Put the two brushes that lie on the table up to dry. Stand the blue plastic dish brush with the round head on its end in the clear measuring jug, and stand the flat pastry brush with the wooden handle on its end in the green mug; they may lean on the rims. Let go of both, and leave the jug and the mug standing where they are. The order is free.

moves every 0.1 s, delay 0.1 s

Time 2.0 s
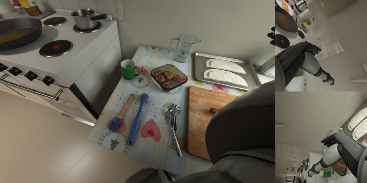C554 R588521313415486551543538582081t513490603i518589604m503590605r489590602l476588586e607571212 L465473323555483582578476442081t513510603i518411604m503411605r489410602l476412586e393506250

hold
R501497499 L501495498e502502502
R502489497501500501500e505492497 L503486495501500501500e506502502
R502480496502500501500e510484496 L504476493502500501500e510497498
R502474496e515479498 L503470494e512492494
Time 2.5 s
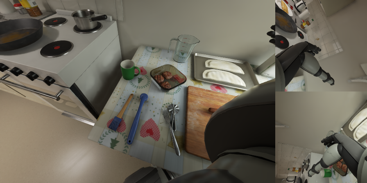C554 R587520315415485551542537583081t513490603i518589604m503590605r489590602l476588586e608571214 L464471324555483581578477442081t513510603i518411604m503411605r489410602l476412586e393509253

R501472498e518476501 L501470497e513490493
R500476501e517477502 L499477502e512490491
R499479502e515479502 L498481503e511491489
R498480502e514480503 L498482503e511491489
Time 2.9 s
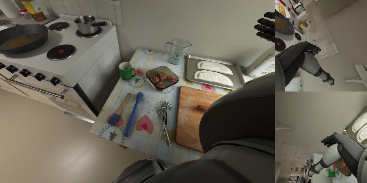C554 R584520323415485550542537583081t513490603i518589604m503590605r489590602l476588586e609573223 L460470332555483581578477442081t513510603i518411604m503411605r489410602l476412586e393515259

R498484502499500499500e512483505 L498487505499500499500e511494490
R498492504498500499500e507489505 L497497508498500499500e509500491
R498499504e502496504 L496504507e506506497
Re500500501
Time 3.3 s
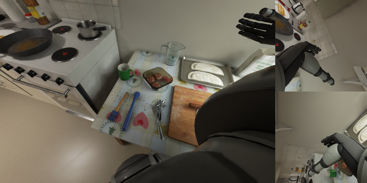C554 R579523332415486550542538582081t513490603i518589604m503590605r489590602l476588586e610576233 L455475343555483582578476442081t513510603i518411604m503411605r489410602l476412586e394522262

R499501501
R500499500500500500500 L501497499
hold
R498502500501499499500t500503501i500497501m500497500r500497500l500498501
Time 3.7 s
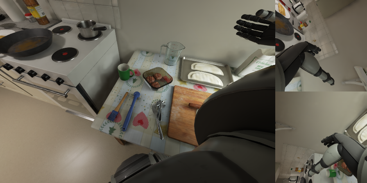C554 R579524333415486551543538582081t513490603i518589604m503590605r489590602l476588586e610576233 L455476343555483582578476442081t513510603i518411604m503411605r489410602l476412586e394523262

R493508502503496496500t500506501i500494501m500493500r500493500l500495503
R488513503505493494500t500509501i500491501m500491500r500491500l500493503
R484518503507491492500t500510500i500490500m500490500r500490500l500493503
R480521503508489490500t500505500i500496500m500495500r500495500l501494503
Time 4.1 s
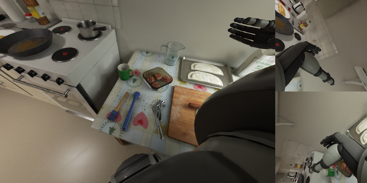C554 R575528333411489544539531587071t513497605i518581606m503582605r490582602l476581589e609578234 L455476343555483582578476442081t513510603i518411604m503411605r489410602l476412586e394523262

R479523504509488489500t500504500i500496500m500495500r500495500
R478524504509487489500t500504500m500499500
R478524504509487489500t500514500i500493500m500496500
R478524504509487488500t500501500i500499500m500498500
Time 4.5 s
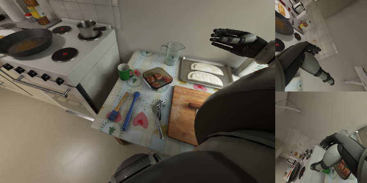C554 R565538334403500526526514596059t513504605i518575606m503576605r490576602l477577591e604583237 L455476343555483582578476442081t513510603i518411604m503411605r489410602l476412586e394523262

R477524504509487488500
R477523504509488489500
R477524504509488489500
R478524504509487488500
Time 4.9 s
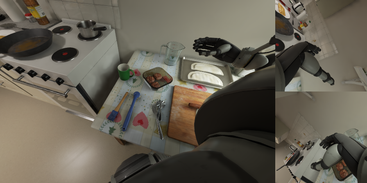C554 R555549336401514509508498600058t513504605i518574606m503575605r490575602l477577591e602587242 L455476343555483582578476442081t513510603i518411604m503411605r489410602l476412586e394523262

R477523504509487488500
R477523504509488489500
R477524504509488489500
R477524504509487489500
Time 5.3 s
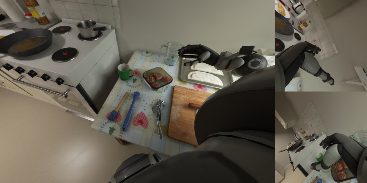C554 R546560337405530493488485598058t513504605i518574606m503575605r490575602l477577591e601589248 L455476343555483582578476442081t513510603i518411604m503411605r489410602l476412586e394523262

R477523504509487488500
R477523503509488488500
R476524503509488489500
R476524503509487489500
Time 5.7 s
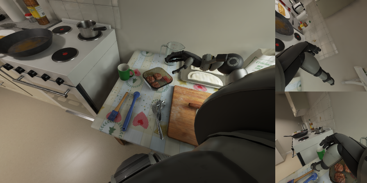C554 R536571338414548481467476591058t513504605i518574606m503575605r490575602l477577591e601589256 L455476343555483582578476442081t513510603i518411604m503411605r489410602l476412586e394523262

R476523504509487489500
R476523503509488489500
R476524503509488489500
R476524503509488488500
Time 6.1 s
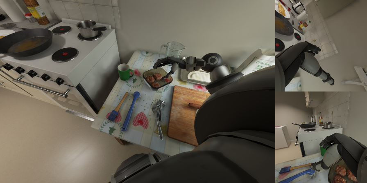C554 R524583340430566473443472577058t513504605i518574606m503575605r490575602l477577591e600588268 L455475343555483582578476442081t513510603i518411604m503411605r489410602l476412586e394523262

R476524503509488488500
R476523503509487489500
R476523503509487489500
R476523502509488489500
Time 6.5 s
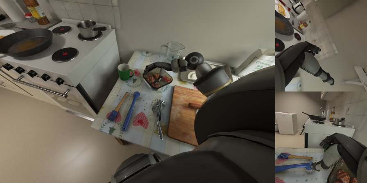C554 R516592341446579471427473563058t513504605i518574606m503575605r490575602l477577591e598587276 L455475343555483582578476442081t513510603i518411604m503411605r489410602l476412586e394523262

R477523502509488490500
R478521502508489490500
R480519502508490491500
R483516501507492492500
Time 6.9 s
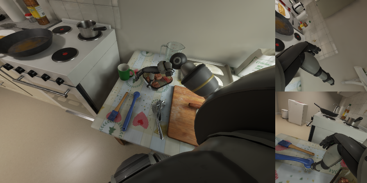C554 R507602342464589473414479547058t513504605i518574606m503575605r490575602l477577591e593586285 L455475343555483582578476442081t513510603i518411604m503411605r489410602l476412586e394523262

R486514501505493494500
R490510501503495496500
hold
hold
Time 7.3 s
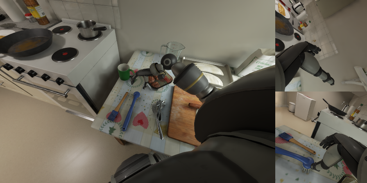C554 R502608342473593476409483537058t513504605i518574606m503575605r490575602l477577591e588587291 L455476343555483582578476442081t513510603i518411604m503411605r489410602l476412586e394523262

hold
R500512498500500500500
R499524497500499500500
R499529496
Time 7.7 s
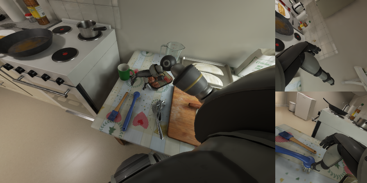C554 R502611342473593476409483537058t513504605i518574606m503575605r490575602l477577591e588587290 L455476343555483582578476442081t513510603i518411604m503411605r489410602l476412586e394523262

R499527496
R498525496
R498524497500499500500
R498520498
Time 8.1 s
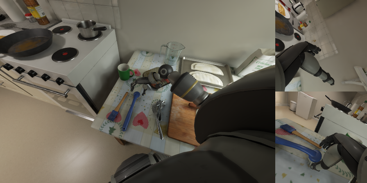C554 R501622340473593476408483536058t513504605i518574606m503575605r490575602l477577591e586591287 L455475343555483582578476442081t513510603i518411604m503411605r489410602l476412586e394523262

R499515498
R500507499
hold
R500500500
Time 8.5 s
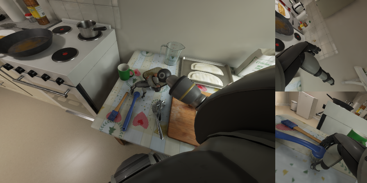C554 R501628340474593476408483535058t513504605i518574606m503575605r490575602l477577591e585592285 L455475343555483582578476442081t513510603i518411604m503411605r489410602l476412586e394523262

hold
Rt500501500i500499500m500498500r500498500l500497501
Rt500505500i500496500m500495500r500495500l500493501
Rm500495500
Rt500504500i500496500m500495500r500495500
Rt500504500i500496500m500495500r500495500l500497500
Rt500504500i500496500m500495500r500495500l500497500
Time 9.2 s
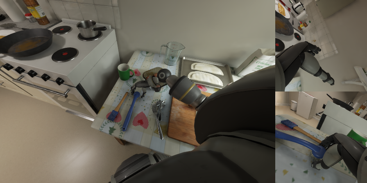C554 R501628340474593476408483535049t513508605i518571606m503569605r490570602l477570592e585592285 L455475343555483582578476442081t513510603i518411604m503411605r489410602l476412586e394523262

Rt500504500i500496500m500495500r500495500l500497500
Rt500504500i500495500m500495500r500495500l500497500
Rt500504500i500495500m500495500r500495500l500497500
Rt499500500i500499500m500499500r500495500l500497500
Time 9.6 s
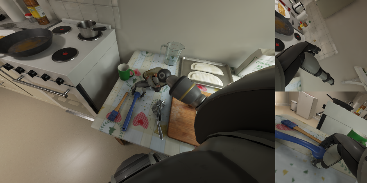C554 R501628340474593476408483535040t513512605i518566606m504563605r490564602l477566592e585592285 L455475343555483582578476442081t513510603i518411604m503411605r489410602l476412586e394523262

R500501500t501514498i500494499m500497499l500495500
Rt502528493i500487497m500494498
Rt503537487i499481495m500490497
Rm500489496
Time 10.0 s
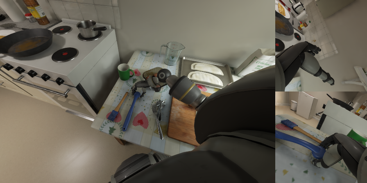C554 R501628340474593476408483535036t513515604i518564605m503563605r490559602l477561592e585592285 L455475343555483582578476442081t513510603i518411604m503411605r489410602l476412586e394523262

Rt503535487i499479495m500486496r500497500l500497500
Ri500479494m501485496
hold
hold
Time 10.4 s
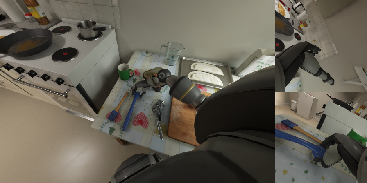C554 R501628340474593476408483535034t513516604i517563605m503563605r490557602l477558592e585592285 L455475343555483582578476442081t513510603i518411604m503411605r489410602l476412586e394523262

hold
hold
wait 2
R500499500
R500492500501500500500
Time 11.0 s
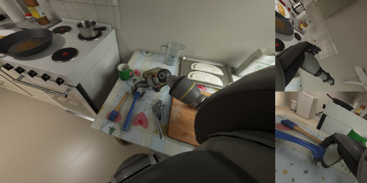C554 R501628340474593476408483535034t513516604i518563605m504563605r490556602l477558592e585592285 L455475343555483582578476442081t513510603i518411604m503411605r489410602l476412586e394523262

R500484500502500499500
R500475500503500499500e504496503
R499468500503500499500
R499464500503500499500
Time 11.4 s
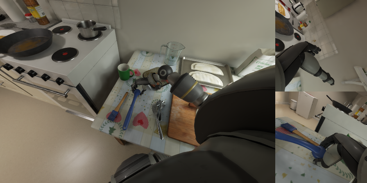C554 R501618340475595480408483535034t513516604i518563605m504563605r490556602l477558592e587590286 L455475343555483582578476442081t513510603i518411604m503411605r489410602l476412586e394523262

R500463500503500499500
R501467499502500499500
R500473499502500500500
R499484500
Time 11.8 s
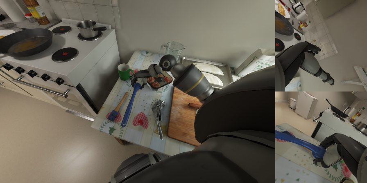C554 R501604340476596484408483534034t513516604i518563605m504563605r490556602l477558592e589587290 L455475343555483582578476442081t513510603i518411604m503411605r489410602l476412586e394523262

hold
hold
hold
R505490506504501499500t504536486i499480495
R510479512507501498500
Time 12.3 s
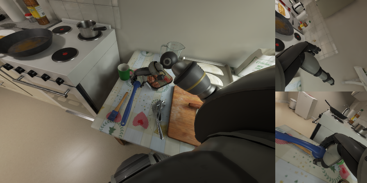C554 R500603340476596484408483534034t513516604i518563605m504563605r490556602l477558592e589586291 L455475343555483582578476442081t513510603i518411604m503411605r489410602l476412586e394523262

R515469517511501497500
R517464519513502496500
R519460522514503496500
R520459523514502496500
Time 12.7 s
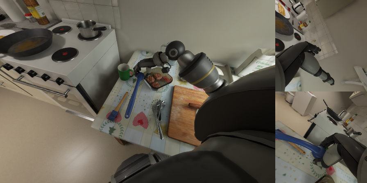C554 R506591347480598499408482533034t513516604i518563605m504563605r490556602l477558592e593580295 L455475343555483582578476442081t513510603i518411604m503411605r489410602l476412586e394523262

R521459524515502496500e509481511
R521458525516502495500e508481510
R522459526517503495500
R523459527517503495500
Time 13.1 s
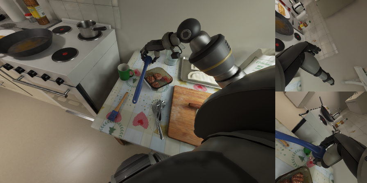C554 R517571359488596525407480532034t513516604i518563605m504563605r490556602l477558592e598569300 L455475343555483582578476442081t513510603i518411604m503411605r489410602l476412586e394523262

R523461527517503494500
R523462528517503494500
R523464528517503494500
R524466528518503493500
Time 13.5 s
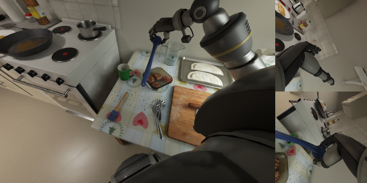C554 R526556370497589546407480531034t513516604i518563605m504563605r490556602l477558592e601562303 L455476343555483582578476442081t513510603i518411604m503411605r489410602l476412586e394523262

R524469529518503493500
R524472529517503492500
R524475529517504492500
R523479529517504492500e501495502
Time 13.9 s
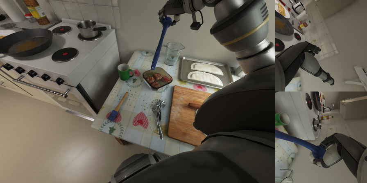C554 R538541385510571569406483531034t513516604i518563605m504563605r490556602l477558592e604554305 L455476343555483582578476442081t513510603i518411604m503411605r489410602l476412586e394523262

R523485529516504491500e500498501
R523489529516504490500
R523492528516504490500
R523495528515504490500
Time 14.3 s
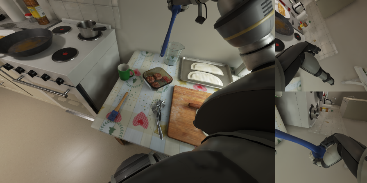C554 R547534396521553582406487532034t513516604i518563605m504563605r490556602l477558592e604553305 L455476343555483582578476442081t513510603i518411604m503411605r489410602l476412586e394523262

R523498530515505490500
R523499530515505491500
R522503529513504492500
R521507527510503493500
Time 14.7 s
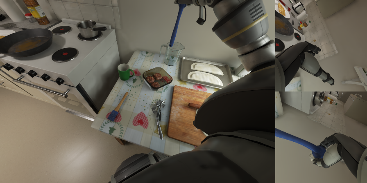C554 R559532411534527590407494537034t513516604i518563605m504563605r490556602l477558592e603555305 L455476343555483582578476442081t513510603i518411604m503411605r489410602l476412586e394523262

R517511523507502495500
R512513518504501498500
R506509510
R502503503
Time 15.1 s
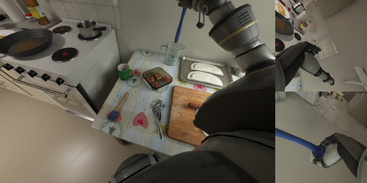C554 R565536419538518591408496539034t513516604i518563605m504563605r490556602l477558592e602556306 L455476343555483582578476442081t513510603i518411604m503411605r489410602l476412586e394523262

hold
hold
R499511498502500499500
R498524497503500498500e497520492
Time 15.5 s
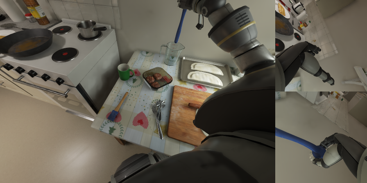C554 R566537420538517591408496539034t513516604i518563605m504563605r490556602l477558592e601556306 L455476343555483582578476442081t513510603i518411604m503411605r489410602l476412586e394523262

R497536495503501497500
R497541495504501496500
R497542494505501496500
R497541494505501497500
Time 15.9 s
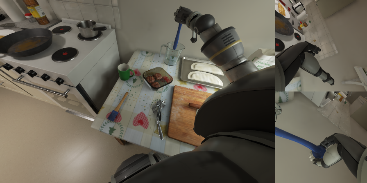C554 R565552418539510591408498539034t513516604i518563605m504563605r490556602l477558592e600566301 L455475343555483582578476442081t513510603i518411604m503411605r489410602l476412586e394523262

R496540495505501497500
R496537495505501497500
R498532495505500497500
R498527496504500497500
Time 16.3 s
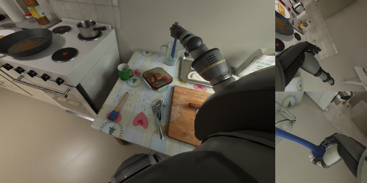C554 R563570415540501592408499540034t513516604i518563605m504563605r490556602l477558592e592582293 L455475343555483582578476442081t513510603i518411604m503411605r489410602l476412586e394523262

R498522497504500497500
R498519498503500498500
R499516498502500498500
R499512498502500499500
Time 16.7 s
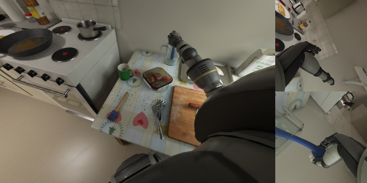C554 R563577414540496592408501540034t513516604i518563605m504563605r490556602l477558592e589586291 L455475343555483582578476442081t513510603i518411604m503411605r489410602l476412586e394523262

R499507499
hold
hold
hold
R500500499t501519495i500490498m500493498
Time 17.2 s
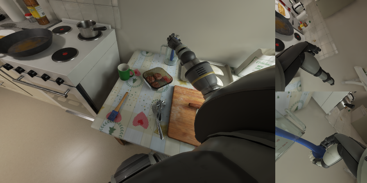C554 R562580414540494591408501540034t513516604i518563605m504563605r490556602l477558592e587588290 L455475343555483582578476442081t513510603i518411604m503411605r489410602l476412586e394523262

Rt500499500i500499500m500499500
R500500499i500501500m500501500r500501500l500501500
R499500499
R499500498t500501500i500501500m500501500r500502500l500502500
R499500497i500501500m500501500r500502500l500502500
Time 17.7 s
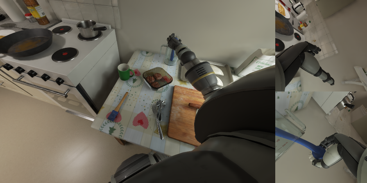C554 R562580413540494591408501540039t513513605i518565605m504564606r490557602l477558592e587589289 L455475343555483582578476442081t513510603i518411604m503411605r489410602l476412586e394523262

R496498489t500497499i500505500m500505500r500506500l500506500
R492496480498500501500t499496499r500507500l500507500
R488492471495499503500t499494500i500506500m500506500r500510500l500510500
R488488468491499505500t499494500i500507500m500507500r500511500l500511499e510501483
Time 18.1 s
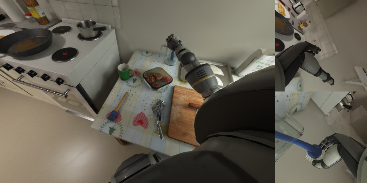C554 R560579409540495591408501540045t513511604i518569605m504568606r490562602l477564592e587590286 L455475343555483582578476442081t513510603i518411604m503411605r489410602l476412586e394523262

R490485472488499507500t500492501i500509500m500509500r500512500l500510499
R493485478486498508500t500491500i500510500m500511500r500511500l500509498
R495485482485498508500t500490500i499508500m500511499r500511500l500508497
R495486483485498508500t500490499i500508499m500511499r500510500l500509496
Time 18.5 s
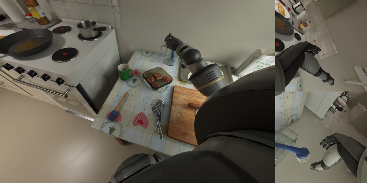C554 R556574396537517591408498538068t513501605i518581606m504580606r490578603l477578590e596586282 L455476343555483582578476442081t513510603i518411604m503411605r489410602l476412586e394523262

R495486484485498508500t500490499i500507499r500508500
R496487486486498508500m500504500r500507499l500506497
R497488487487498507500
R497489488489498506500r500502500l500502499
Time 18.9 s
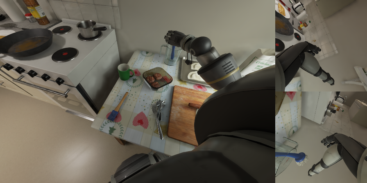C554 R553569389531540586407495536081t513490603i518589604m504589605r489589602l477587586e602579284 L455476343555483582578476442081t513510603i518411604m503411605r489410602l476412586e394523262

R497490490491499506500
R498492493492499505500
R499496496
hold
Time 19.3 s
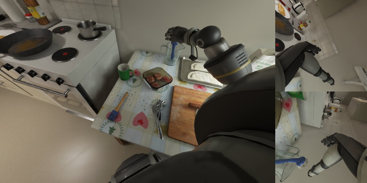C554 R552566385526552581407492535081t513489603i518589604m504590605r489590602l477588586e604576286 L455476343555483582578476442081t513510603i518411604m503411605r489410602l476412586e394523262

R500500500
R500499501500500500500
hold
hold
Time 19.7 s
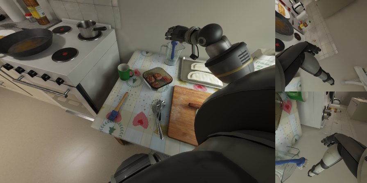C554 R552565385526553580407492535081t513489603i518589604m504590605r489590602l477588586e604575286 L455476343555483582578476442081t513510603i518411604m503411605r489410602l476412586e394523262

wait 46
Ri499500500m500493500r500498500
Ri497500500m500475495r500479500l500492504
Ri496500500m500456478r501453486l503466504
Ri496500500m501457461r502451465l506448486
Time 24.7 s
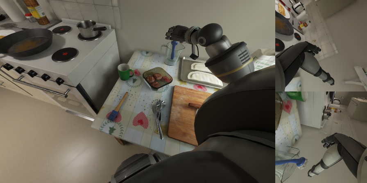C554 R552565385526553580407492535074t513489603i515589604m502562598r490565601l477575591e604575286 L455476343555483582578476442081t513510603i518411604m503411605r489410602l476412586e394523262

Rm503475465r502468459l505457465
Rr501491470l503480464
Rm500499493r500499486l500497479
Rr500500495l500501492
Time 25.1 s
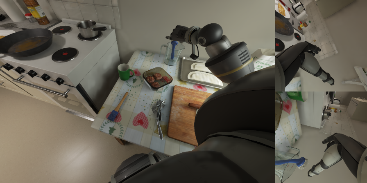C554 R552565385526553581407492535061t513489603i513589604m505537564r491534560l482532556e604575286 L455476343555483582578476442081t513510603i518411604m503411605r489410602l476412586e394523262

Rm500500499
Rr500500498l500501498
R497502497499500500500t500508501i500493501
R490506491498500501500t500510499i500489498l500500499
R481511484497500501500t500512493i500488493e491513497
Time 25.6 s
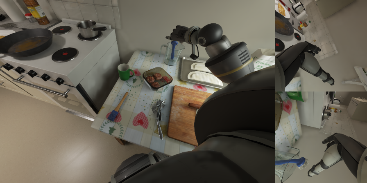C554 R552565385526554580407492535058t513491604i513587604m505537563r491534556l482533551e604575286 L455476343555483582578476442081t513510603i518411604m503411605r489410602l476412586e394523262

R473516477495501501500t500511489i500490489
R468519473495501501500t500511488i500491489
R465520471494501501500t500508494i500493495
R464521469494501501500t500505499i500496500m500500499l501500499
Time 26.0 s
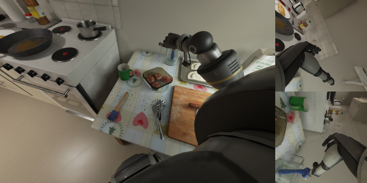C554 R541572376525559577407493536034t513507594i513570594m505537562r491534555l482533550e599581284 L455475343555483582578476442081t513510603i518411604m503411605r489410602l476412586e394523262

R463521469494501502500t500499499i500501499m500499500l501500500e477522495
R463521469494500502500t500501499i500499499m500499500e474523494
R463521469494500502500t500502498m500500501
R463521469494501501500t500502500i501496499m500501500
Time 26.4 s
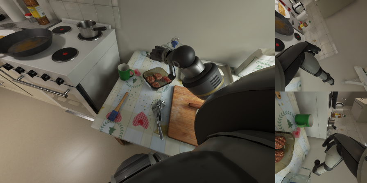C554 R525581362525566571408494538029t513511591i513568592m505536562r491534555l482533550e590590282 L455475343555483582578476442081t513510603i518411604m503411605r489410602l476412586e394523262

R463521469494501501500t501510498i502487496m500500498r500500498l500500498
R464521470494501502500t500501500i500499500m500500499r501500500l500499500
R464521470493501502500m500500501r500500501
R464521469493500501500m500500501r500500501l500500501
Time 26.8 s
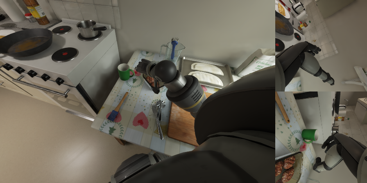C554 R509590349524573564408495540018t514517590i514559590m505536561r492534554l482533549e578599279 L455475343555483582578476442081t513510603i518411604m503411605r489410602l476412586e394523262

R463522469494500501500
R463522469494501502500i500501500
R463521469494501502500
R464521470494500501500
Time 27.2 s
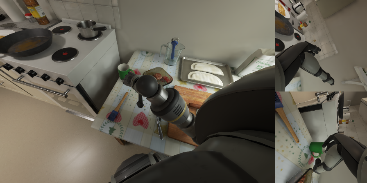C554 R491601334523580556409497541025t513514591i513565592m505536562r492534555l482533550e561606271 L455475343555483582578476442081t513510603i518411604m503411605r489410602l476412586e394523262

R466520471494500501500
R468519473494501501500e480504490
R471517476495501501500e486501498
R475514480496500501500e491500505
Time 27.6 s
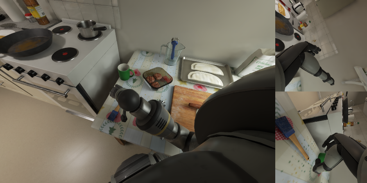C554 R479609323522584550409499542025t513514591i513565592m505536562r492534555l482533550e553608267 L455475343555483582578476442081t513510603i518411604m503411605r489410602l476412586e394523262

R480512483497500501500e494499509
R485509487497500501500e497499509
R493505493e499499505
Re500500502
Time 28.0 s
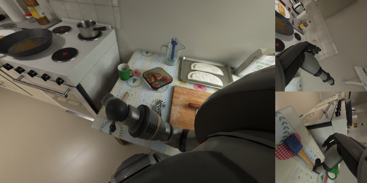C554 R469614315521587545409500542025t513514591i513565592m505536562r492534555l482533550e550608270 L455476343555483582578476442081t513510603i518411604m503411605r489410602l476412586e394523262

R500500500
hold
R500504501
R502515503
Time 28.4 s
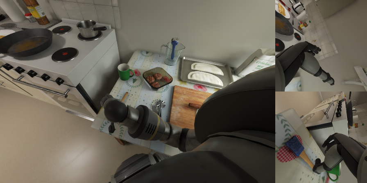C554 R469614315521587545409500542025t513514591i513565592m505536562r492534555l482533550e550608270 L455475343555483582578476442081t513510603i518411604m503411605r489410602l476412586e394523262

R503525504
R503529504500499500500
R503528504
R503526504
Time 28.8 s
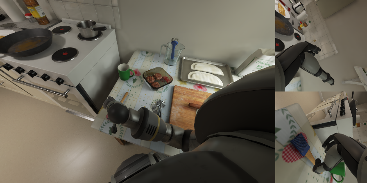C554 R470625316521587545409500542025t513514591i513565592m505536562r492534555l482533550e555608268 L455475343555483582578476442081t513510603i518411604m503411605r489410602l476412586e394523262

R502523504
R502518504
R502512503
R501506501
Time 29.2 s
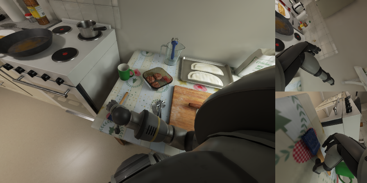C554 R471634318521587545409500542025t513514591i513565592m505536562r492534555l482533550e557608267 L455475343555483582578476442081t513510603i518411604m503411605r489410602l476412586e394523262

hold
hold
Rt500501500i500499500
Rt501504500i501496500
R500501500t501505500i501495500
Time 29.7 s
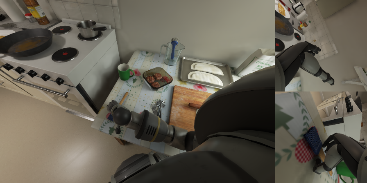C554 R471634318520587545409500542023t513515590i513564591m505536562r492534555l482533550e557608267 L455475343555483582578476442081t513510603i518411604m503411605r489410602l476412586e394523262

hold
Ri501496500
Ri500496501
Rt500502500i500496501
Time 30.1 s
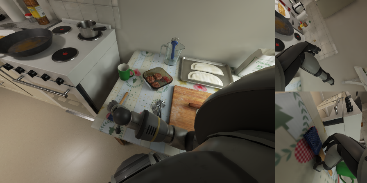C554 R471634318520587545409500542017t513519590i514559591m505536562r492534555l482533550e557608267 L455475343555483582578476442081t513510603i518411604m503411605r489410602l476412586e394523262

Rt501503500i501496501
Rt501504500i501495500
R501500499i501495500
R501493499499500500500t500501500i500499500
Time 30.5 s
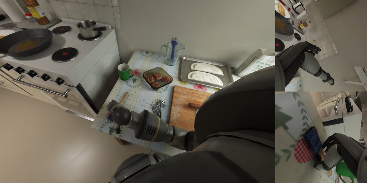C554 R471634318520587545409500542012t514521591i515556591m505536562r492534555l482533550e557608267 L455475343555483582578476442081t513510603i518411604m503411605r489410602l476412586e394523262

R500484500498500501500t500503498i500496498m500500499r500500499l500500499
R499474501497500502500t500508497i501492496m500500497r500500497l501500498
R500468500496500502500t500506498i501494497
R500468500496500501500i501494498m500500497l501500498
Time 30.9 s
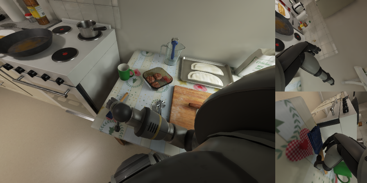C554 R471624318518589542409499542011t514522590i515554591m505536560r492534553l482533548e556608269 L455475343555483582578476442081t513510603i518411604m503411605r489410602l476412586e394523262

R500472500496500501500m500500497r500500498l501500498e493497512
R500483501r500500498e496498509
Rm500500497r500500498l500500498
R500500500
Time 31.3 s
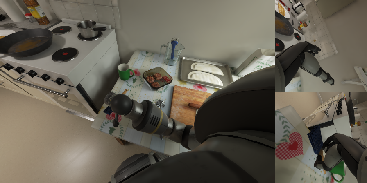C554 R471617318517591538409500542010t514523591i515555591m505536557r492534551l483533547e554607273 L455476343555483582578476442081t513510603i518411604m503411605r489410602l476412586e394523262

Rm500500498r500500498l500500498
R500498501499500500500m500500498r500500498
R500488507496500502500
R499477516493501504500
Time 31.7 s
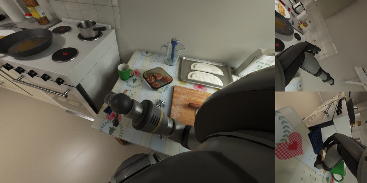C554 R471616319517591537409500542010t514523591i515555591m505537554r492533549l482533545e553607273 L455475343555483582578476442081t513510603i518411604m503411605r489410602l476412586e394523262

R499468523490502505500m500501499r500501499l500501499
R500461527488502506500
R500457531486502507500e481484539
R499456534485503507500e483478546
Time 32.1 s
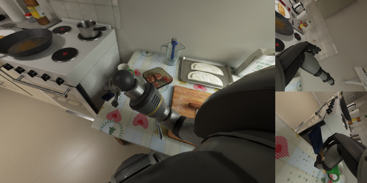C554 R470599330509598520410499544011t514523591i515555591m505537553r492534548l482534544e545603287 L455475343555483582578476442081t513510603i518411604m503411605r489410602l476412586e394523262

R500456537484503508500r499501499l500501499e482476543
R500458537484503508500e487473542
R499462537483503509500e488472538
R500468538483503509500
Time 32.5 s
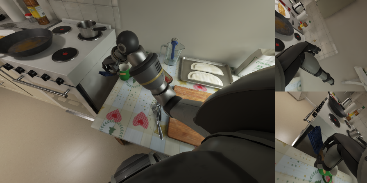C554 R470583343499600499412499548011t514523591i515555591m505538553r491535547l482535543e540594301 L455476343555483582578476442081t513510603i518411604m503411605r489410602l476412586e394523262

R499477538484503508500
R499484537485503508500e496476524
R499492537486503507500e501477521
R500500536489503506500t500506498r500501500
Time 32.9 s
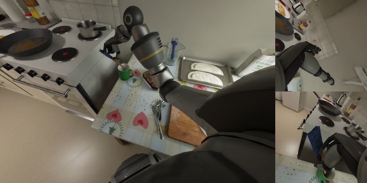C554 R470574359486596475414501552011t514523591i515555591m505538553r491535547l482535543e536584313 L455475343555483582578476442081t513510603i518411604m503411605r489410602l476412586e394523262

R497508529493502504500
R497513522497501502500t501507497i502492497
R498509513t501508496i502491496
R500503504500500500500t501505498i501494498
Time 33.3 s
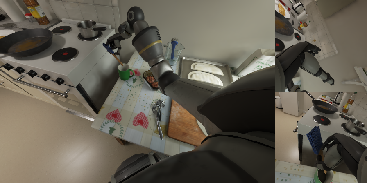C554 R469577370480592467415501553011t514523591i515554591m505538553r491536547l482535543e534577318 L455476343555483582578476442081t513510603i518411604m503411605r489410602l476412586e394523262

hold
Rt500505498
R500502500
R501511501
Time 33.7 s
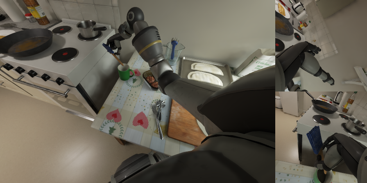C554 R468578370480592466415501553011t514523591i515555592m505538553r491536547l482535543e534577318 L455476343555483582578476442081t513510603i518411604m503411605r489410602l476412586e394523262

R502521502500500499500
R503530503
R503534504501500499500
R503534503501500498500
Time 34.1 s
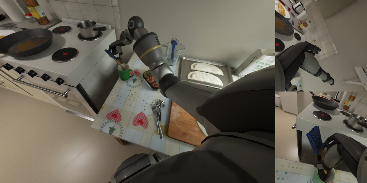C554 R469588371481592466415502553011t514523591i515555592m505538553r491536547l482535543e535580316 L455476343555483582578476442081t513510603i518411604m503411605r489410602l476412586e394523262

R503530504
R503524504
R504520505
R503515504
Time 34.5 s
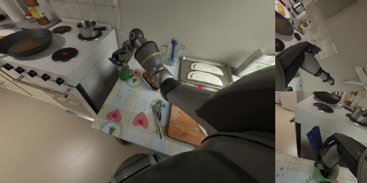C554 R471600373483593467415503553011t514523591i515555592m505538553r491536547l482535543e537583313 L455476343555483582578476442081t513510603i518411604m503411605r489410602l476412586e394523262

R502511503
R501506501
hold
hold
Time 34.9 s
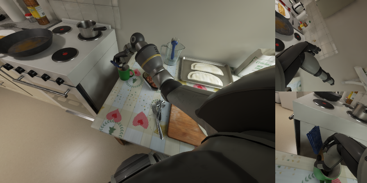C554 R472604374483593467415503553011t514523591i515555592m505538553r491536547l482535543e537584313 L455476343555483582578476442081t513510603i518411604m503411605r489410602l476412586e394523262

R500499501t500504498i500496498
R500499501t500501499i500498499
R500498501t500499500i501500500
Ri501500500
R500498500t500499500i500501500
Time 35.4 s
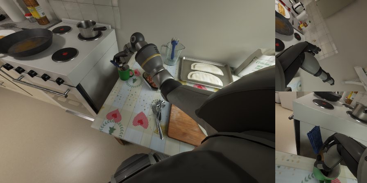C554 R472603374483593467415503553012t514522591i515556592m505538553r491536547l482535543e537583313 L455476343555483582578476442081t513510603i518411604m503411605r489410602l476412586e394523262

R501497500t500499500
R502489503t499496500i499503500
R504479505501500500500t499493501i499507500m500499504r500499503l500498502
R506469504502500500500t499491501i499509500m500500505l500499504
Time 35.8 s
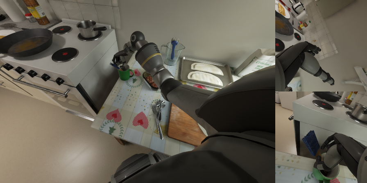C554 R472600375483593467415503553016t514519591i514558592m505537553r491536547l482535543e537582315 L455476343555483582578476442081t513510603i518411604m503411605r489410602l476412586e394523262

R508462502504501501500t500499500i500501500m500500505r500498504
R510457499506502501500t500500499i499501500m500500505r500499504l500500502
R512455495508502501500t499497499i499503500m500499504r500499504l500500501
R513455492509502501500t500493501i499508501r500500503l500500501
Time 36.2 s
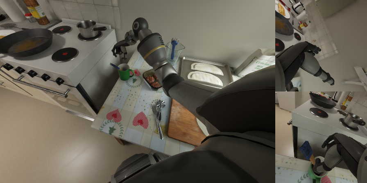C554 R475586376482595473416499555022t513515591i514562592m505537559r492534552l481534546e539580317 L455476343555483582578476442081t513510603i518411604m503411605r489410602l476412586e394523262

R513458490510502501500t499490506i499510505m500500502l501500501
R512463490509502501500t500489509i500511508r500500501l501500501e506499502
R510467490508501502500t500489511i500511511r500500501l500500501
R508472491507501501500t503489508i501508509l500500501
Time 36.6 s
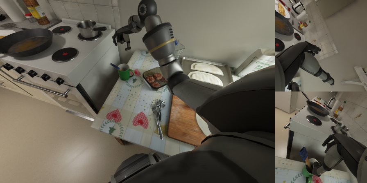C554 R481568372480597487418490557038t512504597i512574597m505536562r492534555l482533548e543578318 L455476343555483582578476442081t513510603i518411604m503411605r489410602l476412586e394523262

R508477493506501501500t501490503i501507504l500500501
R505486496504501501500t499493499i500506499l500500501
hold
hold
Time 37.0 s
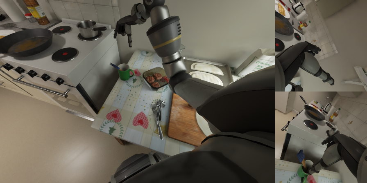C554 R484558369478597497419483557057t514491604i513586605m505537563r492534555l482533549e545577319 L455475343555483582578476442081t513510603i518411604m503411605r489410602l476412586e394523262

Rt500499500l501500501
Ri500501500
hold
hold
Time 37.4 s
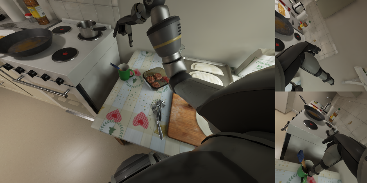C554 R484558369478597497419483557061t513489603i513589604m505537563r492534556l482533550e545577319 L455475343555483582578476442081t513510603i518411604m503411605r489410602l476412586e394523262

hold
Rl500499500
hold
hold
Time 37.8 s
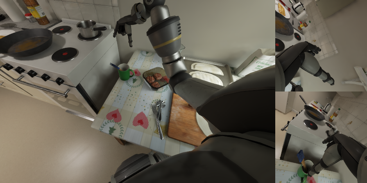C554 R484558369478597497419484557061t513489603i513589604m505537563r492534556l482533550e545577319 L455475343555483582578476442081t513510603i518411604m503411605r489410602l476412586e394523262

hold
hold
hold
hold
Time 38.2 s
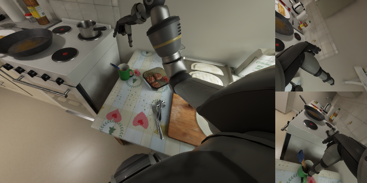C554 R484558369478597497419484557061t513490603i513589604m505537563r492534556l482532550e545577319 L455475343555483582578476442081t513510603i518411604m503411605r489410602l476412586e394523262

done
